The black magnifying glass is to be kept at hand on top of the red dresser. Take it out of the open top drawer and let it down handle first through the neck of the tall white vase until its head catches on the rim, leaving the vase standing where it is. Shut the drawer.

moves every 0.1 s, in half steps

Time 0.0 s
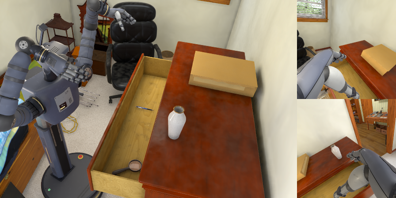C542 R435652464570555546555500417096t515488623i521606624m504606625r487607622l472604602e363688416 L479657584566567465449505414096t515512623i521394624m504394625r487393622l472396602e415683633

hold
Rm500498500
Ri498500500m500481499r500489501l500498501
Ri496500500m500456485r500458494l502476507
Ri495500500m502445462r502437467l506446496
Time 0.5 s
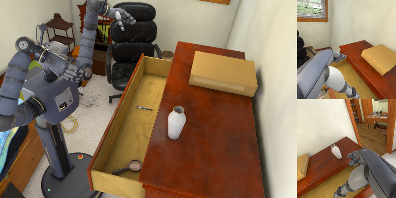C542 R435653464570555546555500417086t515488623i518605624m504571617r487576620l473588608e363688416 L479658584566567465449505414096t515512623i521394624m504394625r487393622l472396602e415683633

Rm502460457r503450448l507440468
Ri498500500m502483470l505462455
Rl501489465
Rm500499494l500500486
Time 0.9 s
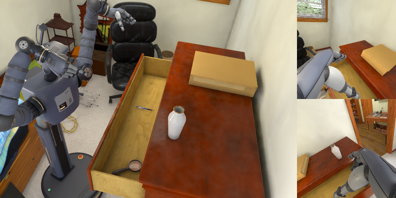C542 R435653464570555546555500417072t515488623i515605624m506543579r490539571l478538564e363688416 L479657584566567465449505414096t515512623i521394624m504394625r487393622l472396602e415683633

Rm500500495r500501495l500501494
R500496500 L500496500
R500486500e500486500 L500486500e500486500
R500474500e499472498 L500474500e501472502
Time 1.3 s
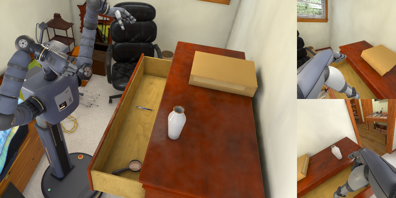C542 R435650464570555546555500417072t515488623i515606624m506544574r490540566l478539560e364686416 L479655584566567465449505414096t515512623i521394624m504394625r487393622l472396602e415681632

R498462501e499462498 L498462501e501462502
R498452501e501456502 L498452501e499456498
R500446500e502452506 L500446500e498452494
R500454500e501456504 L500454500e499456496
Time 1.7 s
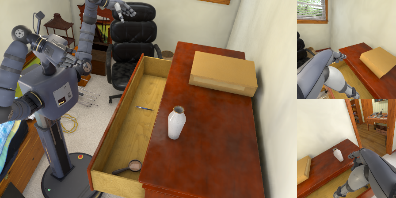C542 R435639464570555546555500417072t515488623i515606624m506544574r490540566l479539560e364677416 L479644584566567465449505414096t515512623i521394624m504394625r487393622l472396602e414672632

R500460500e500460500 L500460500e500460500
R500460500e500460500 L500462500e500460500
R500460500e500460500 L500460500e500460500
R500460500e500460500 L500460500e500460500
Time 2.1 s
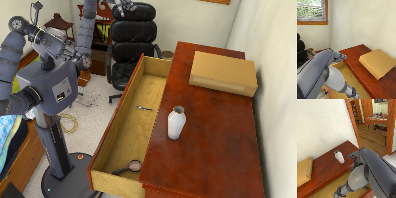C542 R435632463570555546555500417072t515488623i515606624m506544574r490540566l479539560e364668417 L479637584566567465449505414096t515512623i521394624m504394625r487393622l472396602e414663632

R500462500e499460498 L500460500e500460500
R500460500e500460500 L500460500e500460500
R500460500e500460500 L500460500e500460500
R498460501e500460500 L500462500e500460500
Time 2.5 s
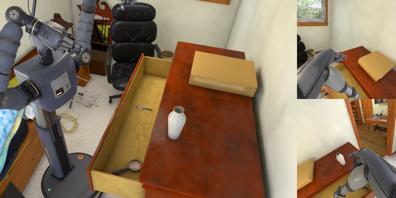C542 R435623463570555546555500417072t515488623i515606624m506544574r490540566l479539560e364659417 L479628584566567465449505414096t515512623i521394624m504394625r487393622l472396602e414654632

R498460501e500460500 L500462500e501460502
R500466500e499464496 L500466500e501464504
R500478500e498472492 L498476501e502470508
R500490500
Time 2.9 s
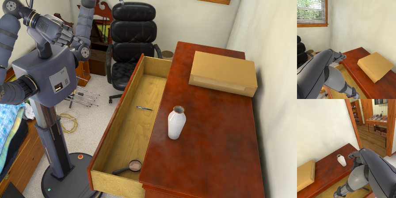C542 R435615464570555546555500417072t515488623i515606624m506544574r490540566l479539560e364651416 L479620584566567465449505414096t515512623i521394624m504394625r487393622l472396602e415646633

L500498500
hold
hold
hold
R500500500
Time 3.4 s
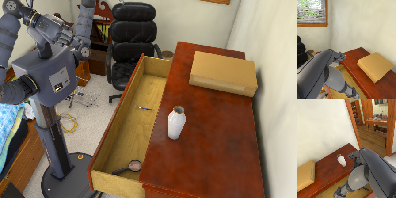C542 R435615464570555546555500417072t515488623i515606624m506544574r490540566l479539560e364650416 L479620584566567465449505414096t515512623i521394624m504394625r487393622l472396602e415646633

R506506500503500503500
R524520497511500509500
R551544496524502518500e518508497
R578570495537504529500e524514495
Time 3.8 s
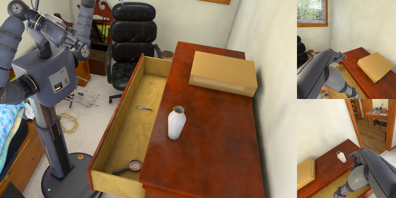C542 R441620464566555551554512417072t515488623i515606624m506544574r490540566l479539560e366651415 L479620584566567465449505414096t515512623i521394624m504394625r487393622l472396602e415646633

R595598492550508538500e536522494 L504500499
R607624491561516547500e546530493
R611648490571524555500e554536493
R609668488578534563500e558544492
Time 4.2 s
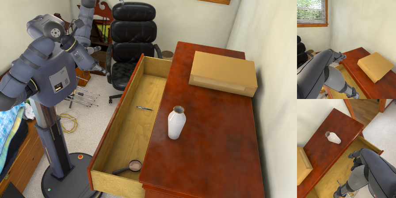C542 R463647463554548569531564430072t515488623i515606624m506544574r490540566l479539560e376658414 L479620584566567465449505414096t515512623i521394624m504394625r487393622l472396602e415646633

R601688484580544569500e560550493
R590702481579556574500e559558494
R577710478574566579500e555564497
R560712477568572581500e554566499
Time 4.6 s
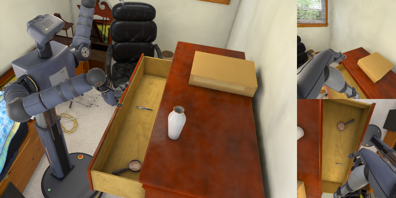C542 R484691459561537570464592482072t515488623i515606624m506544574r490540566l479539560e389671413 L479620584566567465449505414096t515512623i521394624m504394625r487393622l472396602e415646633

R541710474559574579500e546568500
R524702473550574575500e540568501
R511686472540572570500e532562503
R499664475532564562500e526560503
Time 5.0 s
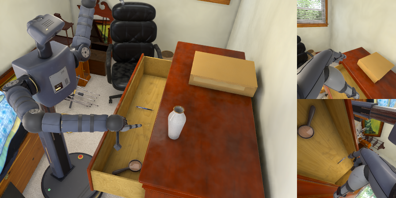C542 R491736452570552549429552547072t515488623i515606624m506544574r490540566l479539560e398686413 L479620584566567465449505414096t515512623i521394624m504394625r487393622l472396602e415646633

R490638478523556554500e521554502
R487612483516546543500e513542503
R488580487511532530500e511530503
R492548492507520519500e507514504
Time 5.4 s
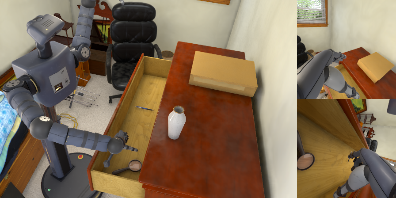C542 R489763448564569534438520576072t515488623i515606624m506544574r490540566l479539560e402696414 L479620584566567465449505414096t515512623i521394624m504394625r487393622l472396602e415646633

R496520495e505504503
Re500502500
hold
hold
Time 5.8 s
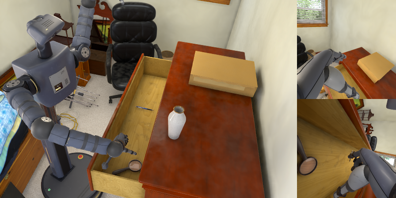C542 R488766447563570533441517579072t515488623i515606624m506544574r490540566l479539560e402696414 L479620584566567465449505414096t515512623i521394624m504394625r487393622l472396602e415646633

hold
hold
R512510513500506506500
R524522527499512511500
R534536534498516515500
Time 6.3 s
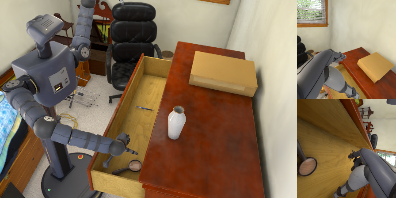C542 R490767449562572530442515580072t515488623i515606624m506544574r490540566l479539560e405697417 L479620583566567465449505414096t515512623i521394624m504394625r487393622l472396602e415646633

R539544537499518519500
R533552530501522518500
R523560516501526518500e522546527 Le501500502
R510566499500528516500e510558512
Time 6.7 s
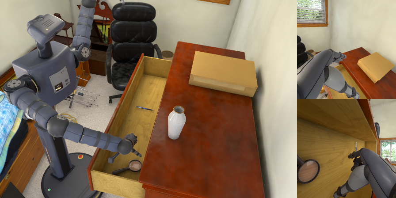C542 R498780455554582520456507590072t515488623i515606624m506544574r490540566l479539560e414706425 L480620584566567465449505414096t515512623i521394624m504394625r487393622l472396602e415646633

R501568487502528514500e499554504
R497564480501526512500
R495558481501524512500
R496550485503520510500
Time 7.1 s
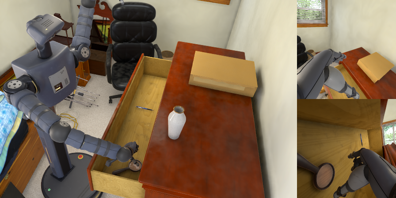C542 R497794452548587511474502597072t515488623i515606624m506544574r490540566l479539560e414716427 L479620583566567465449505414096t515512623i521394624m504394625r487393622l472396602e415646633

R497542488502518508500
R495532491500514506500
R495524491499510504500
R498512494
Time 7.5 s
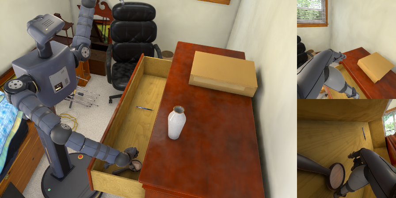C542 R496802449544589506485500599072t515488623i515606624m506544574r490540566l479539560e413721427 L479620584566567465449505414096t515512623i521394624m504394625r487393622l472396602e415646633

R499504498
hold
hold
R503504497t500504501i500496501
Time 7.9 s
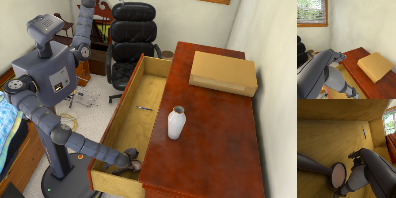C542 R496803449544589506486500599072t515488623i515606624m506544574r490540566l479539560e413721428 L479620584566567465449505414096t515512623i521394624m504394625r487393622l472396602e415646633

R506512492i500497501r500500499
R506516492502502499500t500512503i500489503m500500498r500500498l501501498
R505516495t500501500i500499500m501500500r499500500l500501500
R501516498t500499500m500500501r500500501
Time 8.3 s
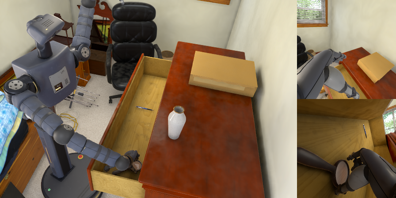C542 R497806447545589507486500599060t515496625i515597626m506544573r490540565l479539559e415725431 L479620584566567465449505414096t515512623i521394624m504394625r487393622l472396602e415646633

R500514500m500500501r500500501l500500501
R500510500
hold
hold
Rt500504500i500493501
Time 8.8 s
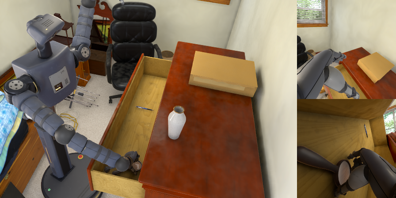C542 R497808447545589506486500599066t515492624i515601625m506544574r490540566l479539560e415727433 L479620584566567465449505414096t515512623i521394624m504394625r487393622l472396602e415646633

Rt500512500i500485501
hold
Rt500511500i500489500
Rt500501500i500499500
Rt501506501i501494501m500500498r500500498l500500499
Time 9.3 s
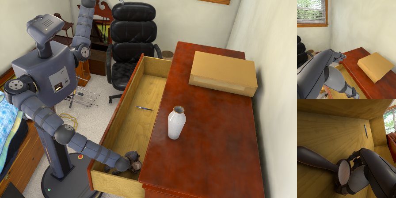C542 R497808447545589506486500599053t514500624i515591625m506544574r490540566l479539560e415727433 L479620584566567465449505414096t515512623i521394624m504394625r487393622l472396602e415646633

Rt501512501i501489501m500500497r500500497l501500497
Rt501514501i501487501m500500497r500500497
Rt501514501i501486500m500500497r500500497l501501497
Rm500500497r500500497
Rm500500497r500500497l500500498
Rm500500497r500500497l500500498
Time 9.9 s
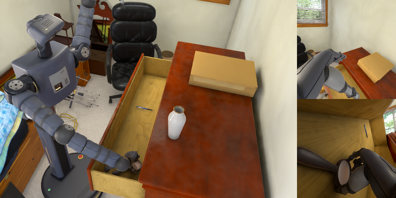C542 R497808447545589506486500599051t514501625i515590625m506544569r490540561l479540555e415727433 L479620584566567465449505414096t515512623i521394624m504394625r487393622l472396602e415646633

hold
R500498500t501513501i501488501m500500497r500501497l500501498
R500484500t501511501i501490501m500500497l500501498
R502466501t501509501i501491501m500500497l500501498
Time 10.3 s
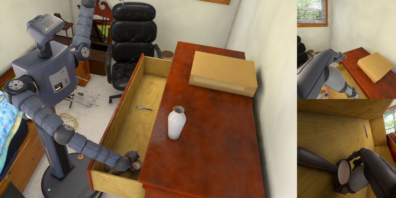C542 R497807447545589506486500599051t515501625i515591626m506544566r490541558l478541553e415726431 L479620584566567465449505414096t515512623i521394624m504394625r487393622l472396602e415646633

R506456507499500498500t500508500i500491500m500501498r500501499
R508452512t500507500i500492500
R511450516499502498500i500493500m500501500r499502500
R513450515m500500501
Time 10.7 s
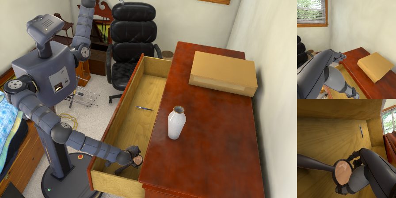C542 R499796450546589505487501599053t515500624i515590625m506545563r490542557l478541552e414718428 L479620584566567465449505414096t515512623i521394624m504394625r487393622l472396602e415646633

R511456516500502500500t500507501l500500501
R510466512m500500501r500500501
R506482507i500494501m500500501
hold
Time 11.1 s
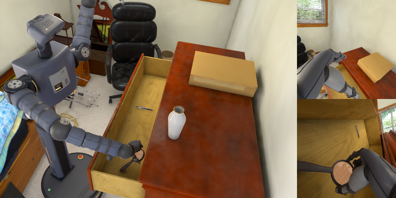C542 R502789452546589505488501599052t515500625i515591625m506545565r490543558l478541552e414713427 L479620584566567465449505414096t515512623i521394624m504394625r487393622l472396602e415646633

Rm500500501
Rt500506500l501499501
Rt500509500i500490500m500500501r500499501
Rt501520500i501479499
Rt501533497i502467496
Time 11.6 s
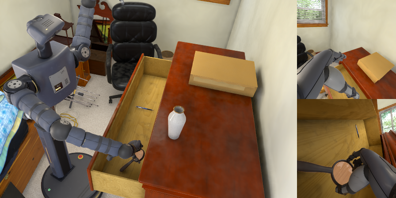C542 R502789452546589505488500599051t515501624i515589626m506545566r490542559l479540553e414713427 L479620584566567465449505414096t515512623i521394624m504394625r487393622l472396602e415646633

Rt502538496i503465495m500500499r500501498l500501499
R498494499t502539496i503464495m500500498l500501498
R495472497501500498500t502538496r500501498
R493448496503502495500m500500498
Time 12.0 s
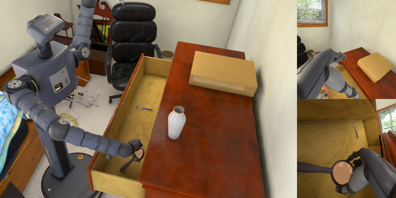C542 R501785452547588506488500599051t515502625i515589626m506545564r490543557l478541552e414711426 L480620584566567465449505414096t515512623i521394624m504394625r487393622l472396602e415646633

R488424493505502495500r500501499e474442466
R485408492506500492500
R485398492508502492500
R485396492508502492500
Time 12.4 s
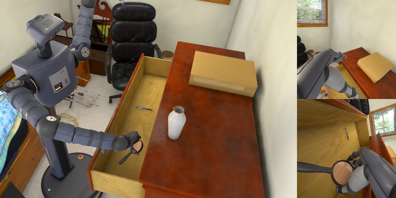C542 R498765450553585509490496599051t515502625i515589626m506545563r490543556l478541551e406698418 L479620584566567465449505414096t515512623i521394624m504394625r487393622l472396602e415645633

R493392491507502490500
R499392490507504490500
R506394490505506488500
R512396492506508486500
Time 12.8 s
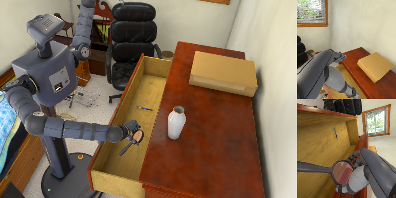C542 R499741448560579510493492599051t515502625i515589626m506545563r490543556l478541551e399688413 L479620584566567465449505414096t515512623i521394624m504394625r487393622l472396602e415645633

R519396493506510484500e481460497
R524398491505510482500e484460502
R528400490505510482500
R533400491505512480500
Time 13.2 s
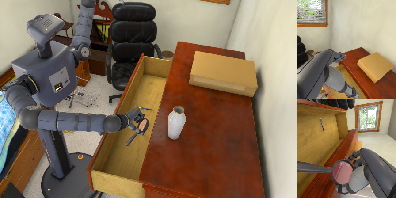C542 R505718446571570508500488599051t515502625i515589626m506545563r490543556l478541551e396680413 L479620584566567465449505414096t515512623i521394624m504394625r487393622l472396602e415645633

R533400493503514481500
R533402491503514481500
R533400493503514481500
R531398493502514479500
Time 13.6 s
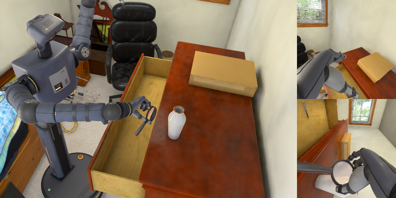C542 R513695444581558502508485599051t515502625i515589626m506545563r490543556l478541551e396674416 L479620584566567465449505414096t515512623i521394624m504394625r487393622l472396602e415645633

R528398496502514479500
R526400495503514481500
R526398495503516481500
R524398495502516479500
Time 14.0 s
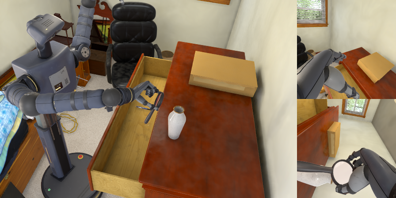C542 R519672442589545493517481597051t515502625i515589626m506545563r490543556l478541551e397668420 L479620584566567465449505414096t515512623i521394624m504394625r487393622l472396602e415645633

R524398495500516477500
R526400497500518477500
R535404499501520475500
R546416500503522472500
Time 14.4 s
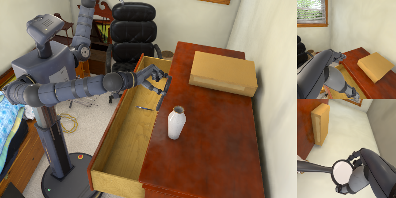C542 R527650441594528480527477593051t515502625i515589626m506545563r490543556l478541551e400662427 L479620584566567465449505414096t515512623i521394624m504394625r487393622l472396602e415645633

R554436501503522472500
R559458502503520472500
R554482501502518477500
R544500500503514481500
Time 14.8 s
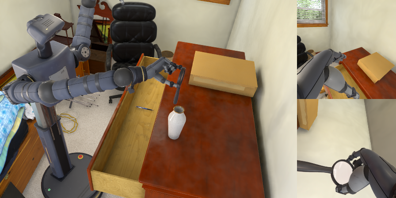C542 R539642441594512467535469588051t515502625i515589626m506545563r490543556l478541551e410665436 L480620584566567465449505414096t515512623i521394624m504394625r487393622l472396602e415645633

R523516500501508487500
R506528498
R497518497
hold
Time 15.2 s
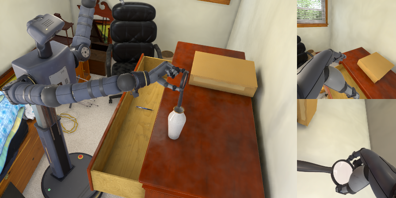C542 R541646441593508465536468588051t515502625i515589626m506545563r490543556l478541551e412669435 L479620583566567465449505414096t515512623i521394624m504394625r487393622l472396602e415645633

hold
R499500504
hold
hold
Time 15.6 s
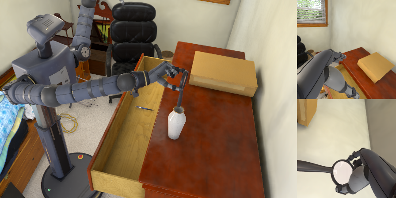C542 R541646441593508465536468588051t515502625i515589626m506545563r490543556l478541551e412669435 L479620584566567465449505414096t515512623i521394624m504394625r487393622l472396602e415645633

R500512500501500498500
R502524501503500497500
R502528499
R502530499
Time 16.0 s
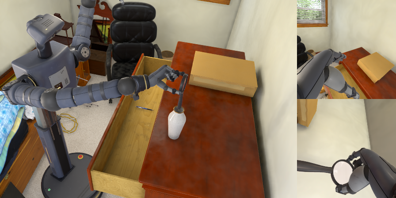C542 R541651441593507465536466587051t515502625i515589626m506545563r490543556l478541551e412672433 L479620583566567465449505414096t515512623i521394624m504394625r487393622l472396602e415645633

R501534502
R501540502
R499548498
R499554498
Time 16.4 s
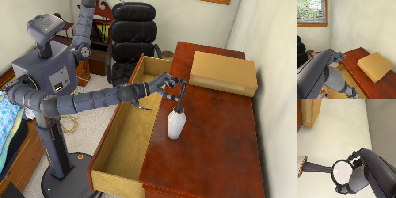C542 R542661442593507465535466587051t515502625i515589626m506545563r490543556l478541551e411678429 L479620584566567465449505414096t515512623i521394624m504394625r487393622l472396602e415645633

R500556500
R499554498
R500546500
R500536500
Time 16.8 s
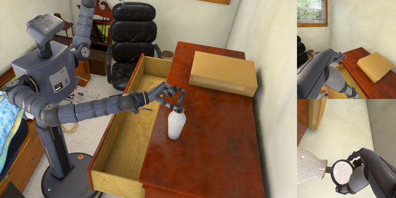C542 R542672441593507465535466587051t515502625i515589626m506545563r490543556l478541551e411687425 L479620583566567465449505414096t515512623i521394624m504394625r487393622l472396602e415645633

R501526502
R499518502
R498514501
R499514498
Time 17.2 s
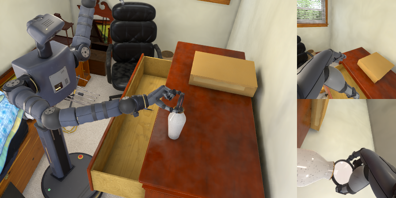C542 R542676441593507465535466587051t515502625i515589626m506545563r490543556l478541551e411691424 L479620584566567465449505414096t515512623i521394624m504394625r487393622l472396602e415645633

R500508500502500501500
hold
R499498502500500500500
hold
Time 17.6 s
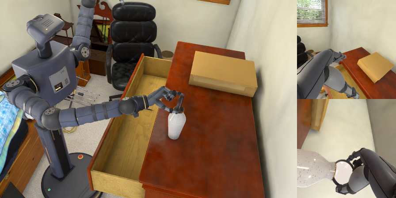C542 R542677441593508465536466587051t515502625i515589626m506545563r490543556l478541551e411691424 L479620584566567465449505414096t515512623i521394624m504394625r487393622l472396602e415645633

hold
R499500498t502529498i502473497
R499500498t500510500i500491500
Rt500499500i500501500
Rt500498500i500502500
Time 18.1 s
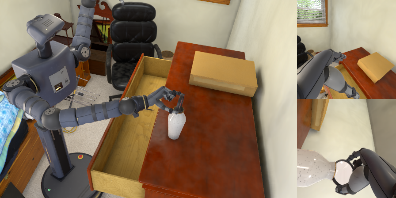C542 R542677441593508465536466587052t515500624i515591625m506545563r490543556l478541551e411691424 L479620584566567465449505414096t515512623i521394624m504394625r487393622l472396602e415645633

Rt500497500i500503500
Rt500497500i500503500
Rt500493500i500509500m500499505r500498504l500499502
Rt500495500m500498507r500499504l501498506
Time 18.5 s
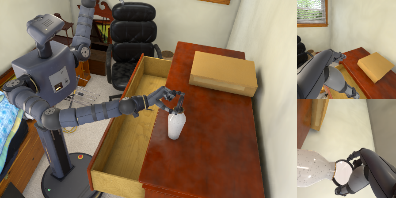C542 R542677441593508465536466587058t515497624i515594625m506545563r490543556l478541551e411691424 L479620584566567465449505414096t515512623i521394624m504394625r487393622l472396602e415645633

Rm500499507r500499504
Rm500500506r500500504l500499502
R496498501r500500502l500500502
R477494508m500501503r500500502
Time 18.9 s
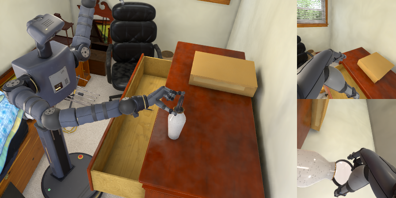C542 R542677441593508465536466587065t515492624i515601625m506543573r490542563l478539557e411691423 L479620584566567465449505414096t515512623i521394624m504394625r487393622l472396602e415645633

R455488517r500500502
R432484525m500500501l500500502
R415482532r500499501
R409494540501496504500r500499501
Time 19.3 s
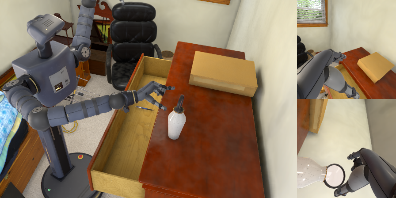C542 R528674447593508465536466587065t515492624i515601625m506544574r490542564l478539559e400682415 L479620584566567465449505414096t515512623i521394624m504394625r487393622l472396602e415645633

R412508548501494510500l501500500
R422526555502490514500r500499501
R431540559502488516500t500505500i500497500
R438552561502486520500t500512500i500489500
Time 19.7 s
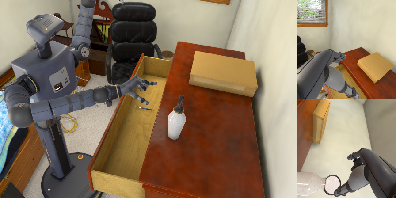C542 R510679459594516471533467589063t515494624i515600626m506543574r490540566l479539559e388674410 L479620584566567465449505414096t515512623i521394624m504394625r487393622l472396602e415645633

R442556560502486520500t500512500
R444558559503486520500t500511500i500493499
R444560559503484520500t500512500i500491499
R441558556501484518500t500512500i500489500
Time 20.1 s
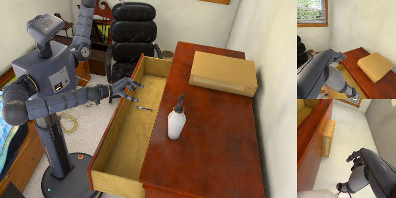C542 R497693472593531482527470592041t515509625i515587625m506543574r490540566l479539559e384670410 L479620584566567465449505414096t515512623i521394624m504394625r487393622l472396602e415645633

R439556557501484518500t500511500i500488500
R439556557501484518500t500509500i500488500
R437556555500484516500t500508500i500488500
R434554554500482515500t500509500i500489500
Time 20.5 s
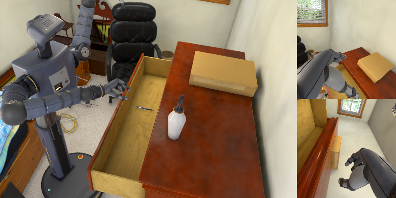C542 R483706485590543493520473594021t515522625i515572626m506543574r490540566l479539559e382670409 L479620584566567465449505414096t515512623i521394624m504394625r487393622l472396602e415645633

R434554554500482515500t500503500i500495500e501498502
R435558551498484515500t500504500i500496500e505496505
R437562549498484515500t500502499i500496499
R442568545496486516500t501509498i501490498m500500498r500500499l500500499
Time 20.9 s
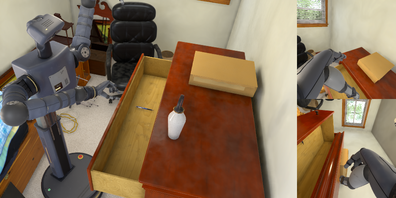C542 R468719497585553504510476596012t515527625i515565625m506543574r490540566l479539559e383671409 L479620584566567465449505414096t515512623i521394624m504394625r487393622l472396602e415646633

R447574542494488516500t500502499i500498499m500501500r500500501l500500501
R452580536494488514500t500506499i500495499m500500499r500500499l500500499
R457586531491488513500t499498501i499505501m500500501r500500501l500500501
R463590525489490513500
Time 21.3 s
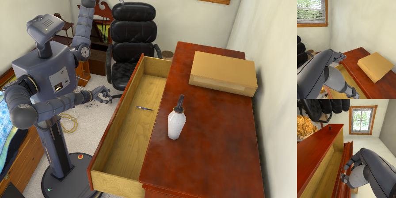C542 R457737506578562509504482598004t515532623i516560624m506544573r490540565l479539559e391677411 L479620584566567465449505414096t515512623i521394624m504394625r487393622l472396602e415646633

R469594521487492514500e547528520
R474598518487494512500e551532525
R480598516487496512500t500499500
R485596513487496512500
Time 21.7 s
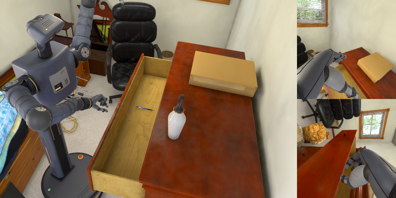C542 R451759510571570506500492600009t515530624i515564625m506544574r490540566l479539560e402685416 L479620584566567465449505414096t515512623i521394624m504394625r487393622l472396602e415646633

R491594511489494511500
R502582506490496509500
R515566500491496507500
R530540496495498504500
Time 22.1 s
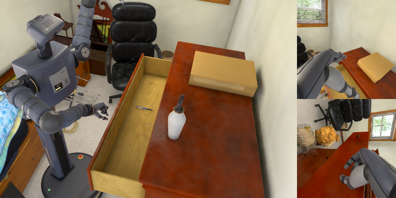C542 R451777511566575502497500600010t515529624i515564625m506544574r490540566l479539560e410694421 L479620584566567465449505414096t515512623i521394624m504394625r487393622l472396602e415646633

R535516492499500502500
R523504494
R508500498
hold
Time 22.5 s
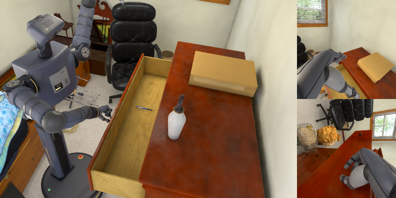C542 R456780510565576502497500600010t515529624i515564625m506544574r490540566l479539560e411695423 L479620584566567465449505414096t515512623i521394624m504394625r487393622l472396602e415646633

hold
R513500496
R528502494
R533502493499500498500
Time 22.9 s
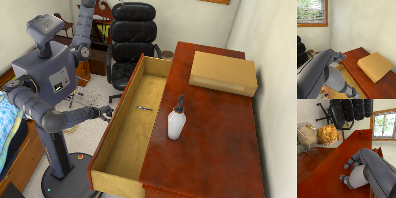C542 R459780509565576502497500600009t515530624i515564625m506544574r490540566l479539560e411695423 L479620584566567465449505414096t515512623i521394624m504394625r487393622l472396602e415646633

R537502492499502496500
R556502486501504496500
R572502484501504496500t497498501
R586502480500504494500t496497501
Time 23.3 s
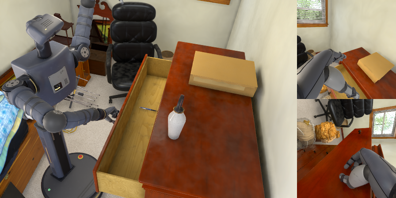C542 R469780507567574501499500600007t518532624i515564625m506544574r490540566l479539560e412696424 L478620584566567465449505414096t515512623i521394624m504394625r487393622l472396602e415646633

R594502478500502492500t495496501
R595502477498502492500t494496500
R594502478498504494500
R590502479500506494500t494496500
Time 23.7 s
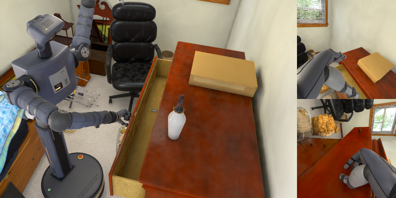C542 R489781503571571499501501600008t517531624i515564625m506544574r490540566l479539560e416699428 L479620584566567465449505414096t515512623i521394624m504394625r487393622l472396602e415646633

R588500480500504492500t494496501
R585500478500504492500t494496501
R583500479500504492500
R576500481
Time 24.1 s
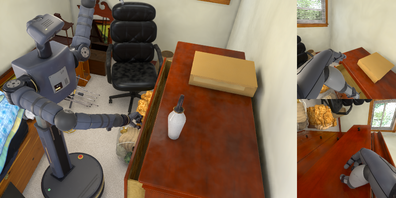C542 R505781499574568497504500600009t515530624i515564625m506544574r490540566l479539560e420704434 L479620584566567465449505414096t515512623i521394624m504394625r487393622l472396602e415646633

R570500483498502494500
R562500485500504494500t495496500
R554500487500504494500
R549500488e509528526
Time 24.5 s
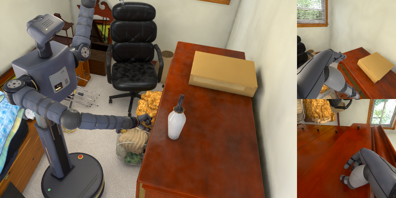C542 R521781496576564495507500600010t514529624i515564625m506544574r490540566l479539560e423709441 L479620584566567465449505414096t515512623i521394624m504394625r487393622l472396602e415646633

R543500490499502496500e509530525
R537500490t497497500e506528521
R531500493
R525500493499500498500t498497501
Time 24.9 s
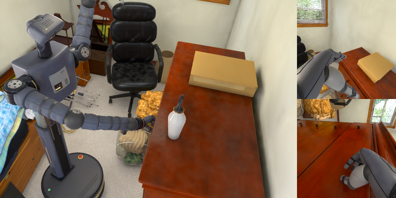C542 R529780494577563494508500600010t513528624i515564625m506544574r490540566l479539560e425715446 L479620584566567465449505414096t515512623i521394624m504394625r487393622l472396602e415645633

R521500494t499498501
R515502496499502498500
R513502496e501516510
R512500497t500498500e500520508
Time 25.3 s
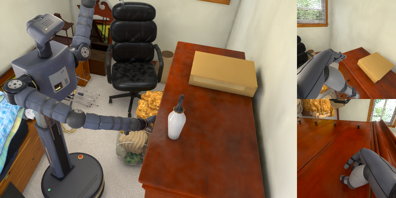C542 R532780493578562493509500600010t515529625i515564625m506544574r490540566l479539560e426718449 L479620584566567465449505414096t515512623i521394624m504394625r487393622l472396602e415646633

R513502494e501516510
R513504496e501510510
Re502508508
Rt496497501
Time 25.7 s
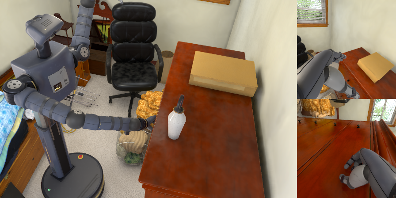C542 R532780493578562493509500600009t517530624i515564625m506544574r490540566l479539560e426719450 L478620584566567465449505414096t515512623i521394624m504394625r487393622l472396602e415646633

Rt495497501
R505502496t494491501i500505500
R486498502t493480500i500514500
R461492509t493468498i500521500
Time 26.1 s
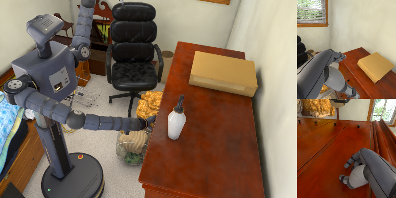C542 R532780493578562492509501600018t514524625i515569625m506544574r490540566l479539560e425718448 L479620584566567465449505414096t515512623i521394624m504394625r487393622l472396602e415646633

R432488515502498499500t497465497i500525500
R412486518t502477499i500524500
R412484518t504492501
R422486518t503500501
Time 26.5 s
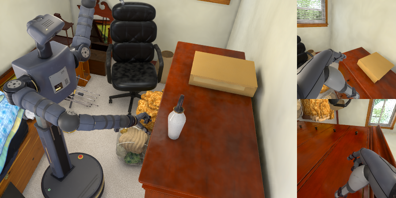C542 R515777497578562493509500600067t513490624i515600625m506544574r490540566l479539560e421707435 L479620583566567465449505414096t515512623i521394624m504394625r487393622l472396602e415646633

R440492515
R456496512
R477498506
hold
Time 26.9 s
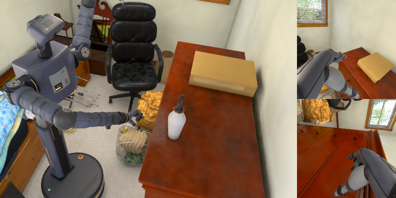C542 R505776499578562493508500600065t515492624i515601625m506544574r490540566l479539560e418701432 L479620584566567465449505414096t515512623i521394624m504394625r487393622l472396602e415646633

R498500499
hold
hold
hold
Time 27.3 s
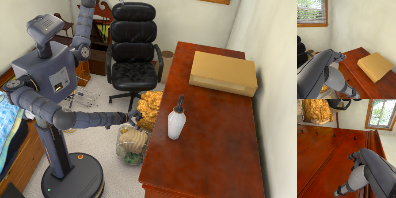C542 R504776499578562494508500600066t515492624i515601625m506544574r490540566l479539560e418700432 L479620584566567465449505414096t515512623i521394624m504394625r487393622l472396602e415646633

hold
hold
hold
hold
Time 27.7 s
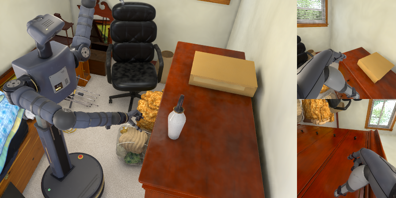C542 R505776499578562494508500600066t515492624i515601625m506544574r490540566l479539560e418700432 L479620584566567465449505414096t515512623i521394624m504394625r487393622l472396602e415646633

hold
hold
hold
hold
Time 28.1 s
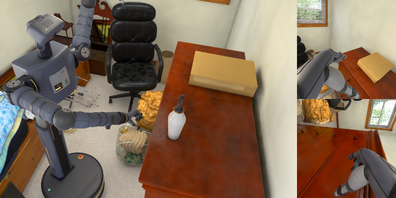C542 R505776499578562494508500600066t515492624i515601625m506544574r490540566l479539560e418700432 L479620584566567465449505414096t515512623i521394624m504394625r487393622l472396602e415646633

done
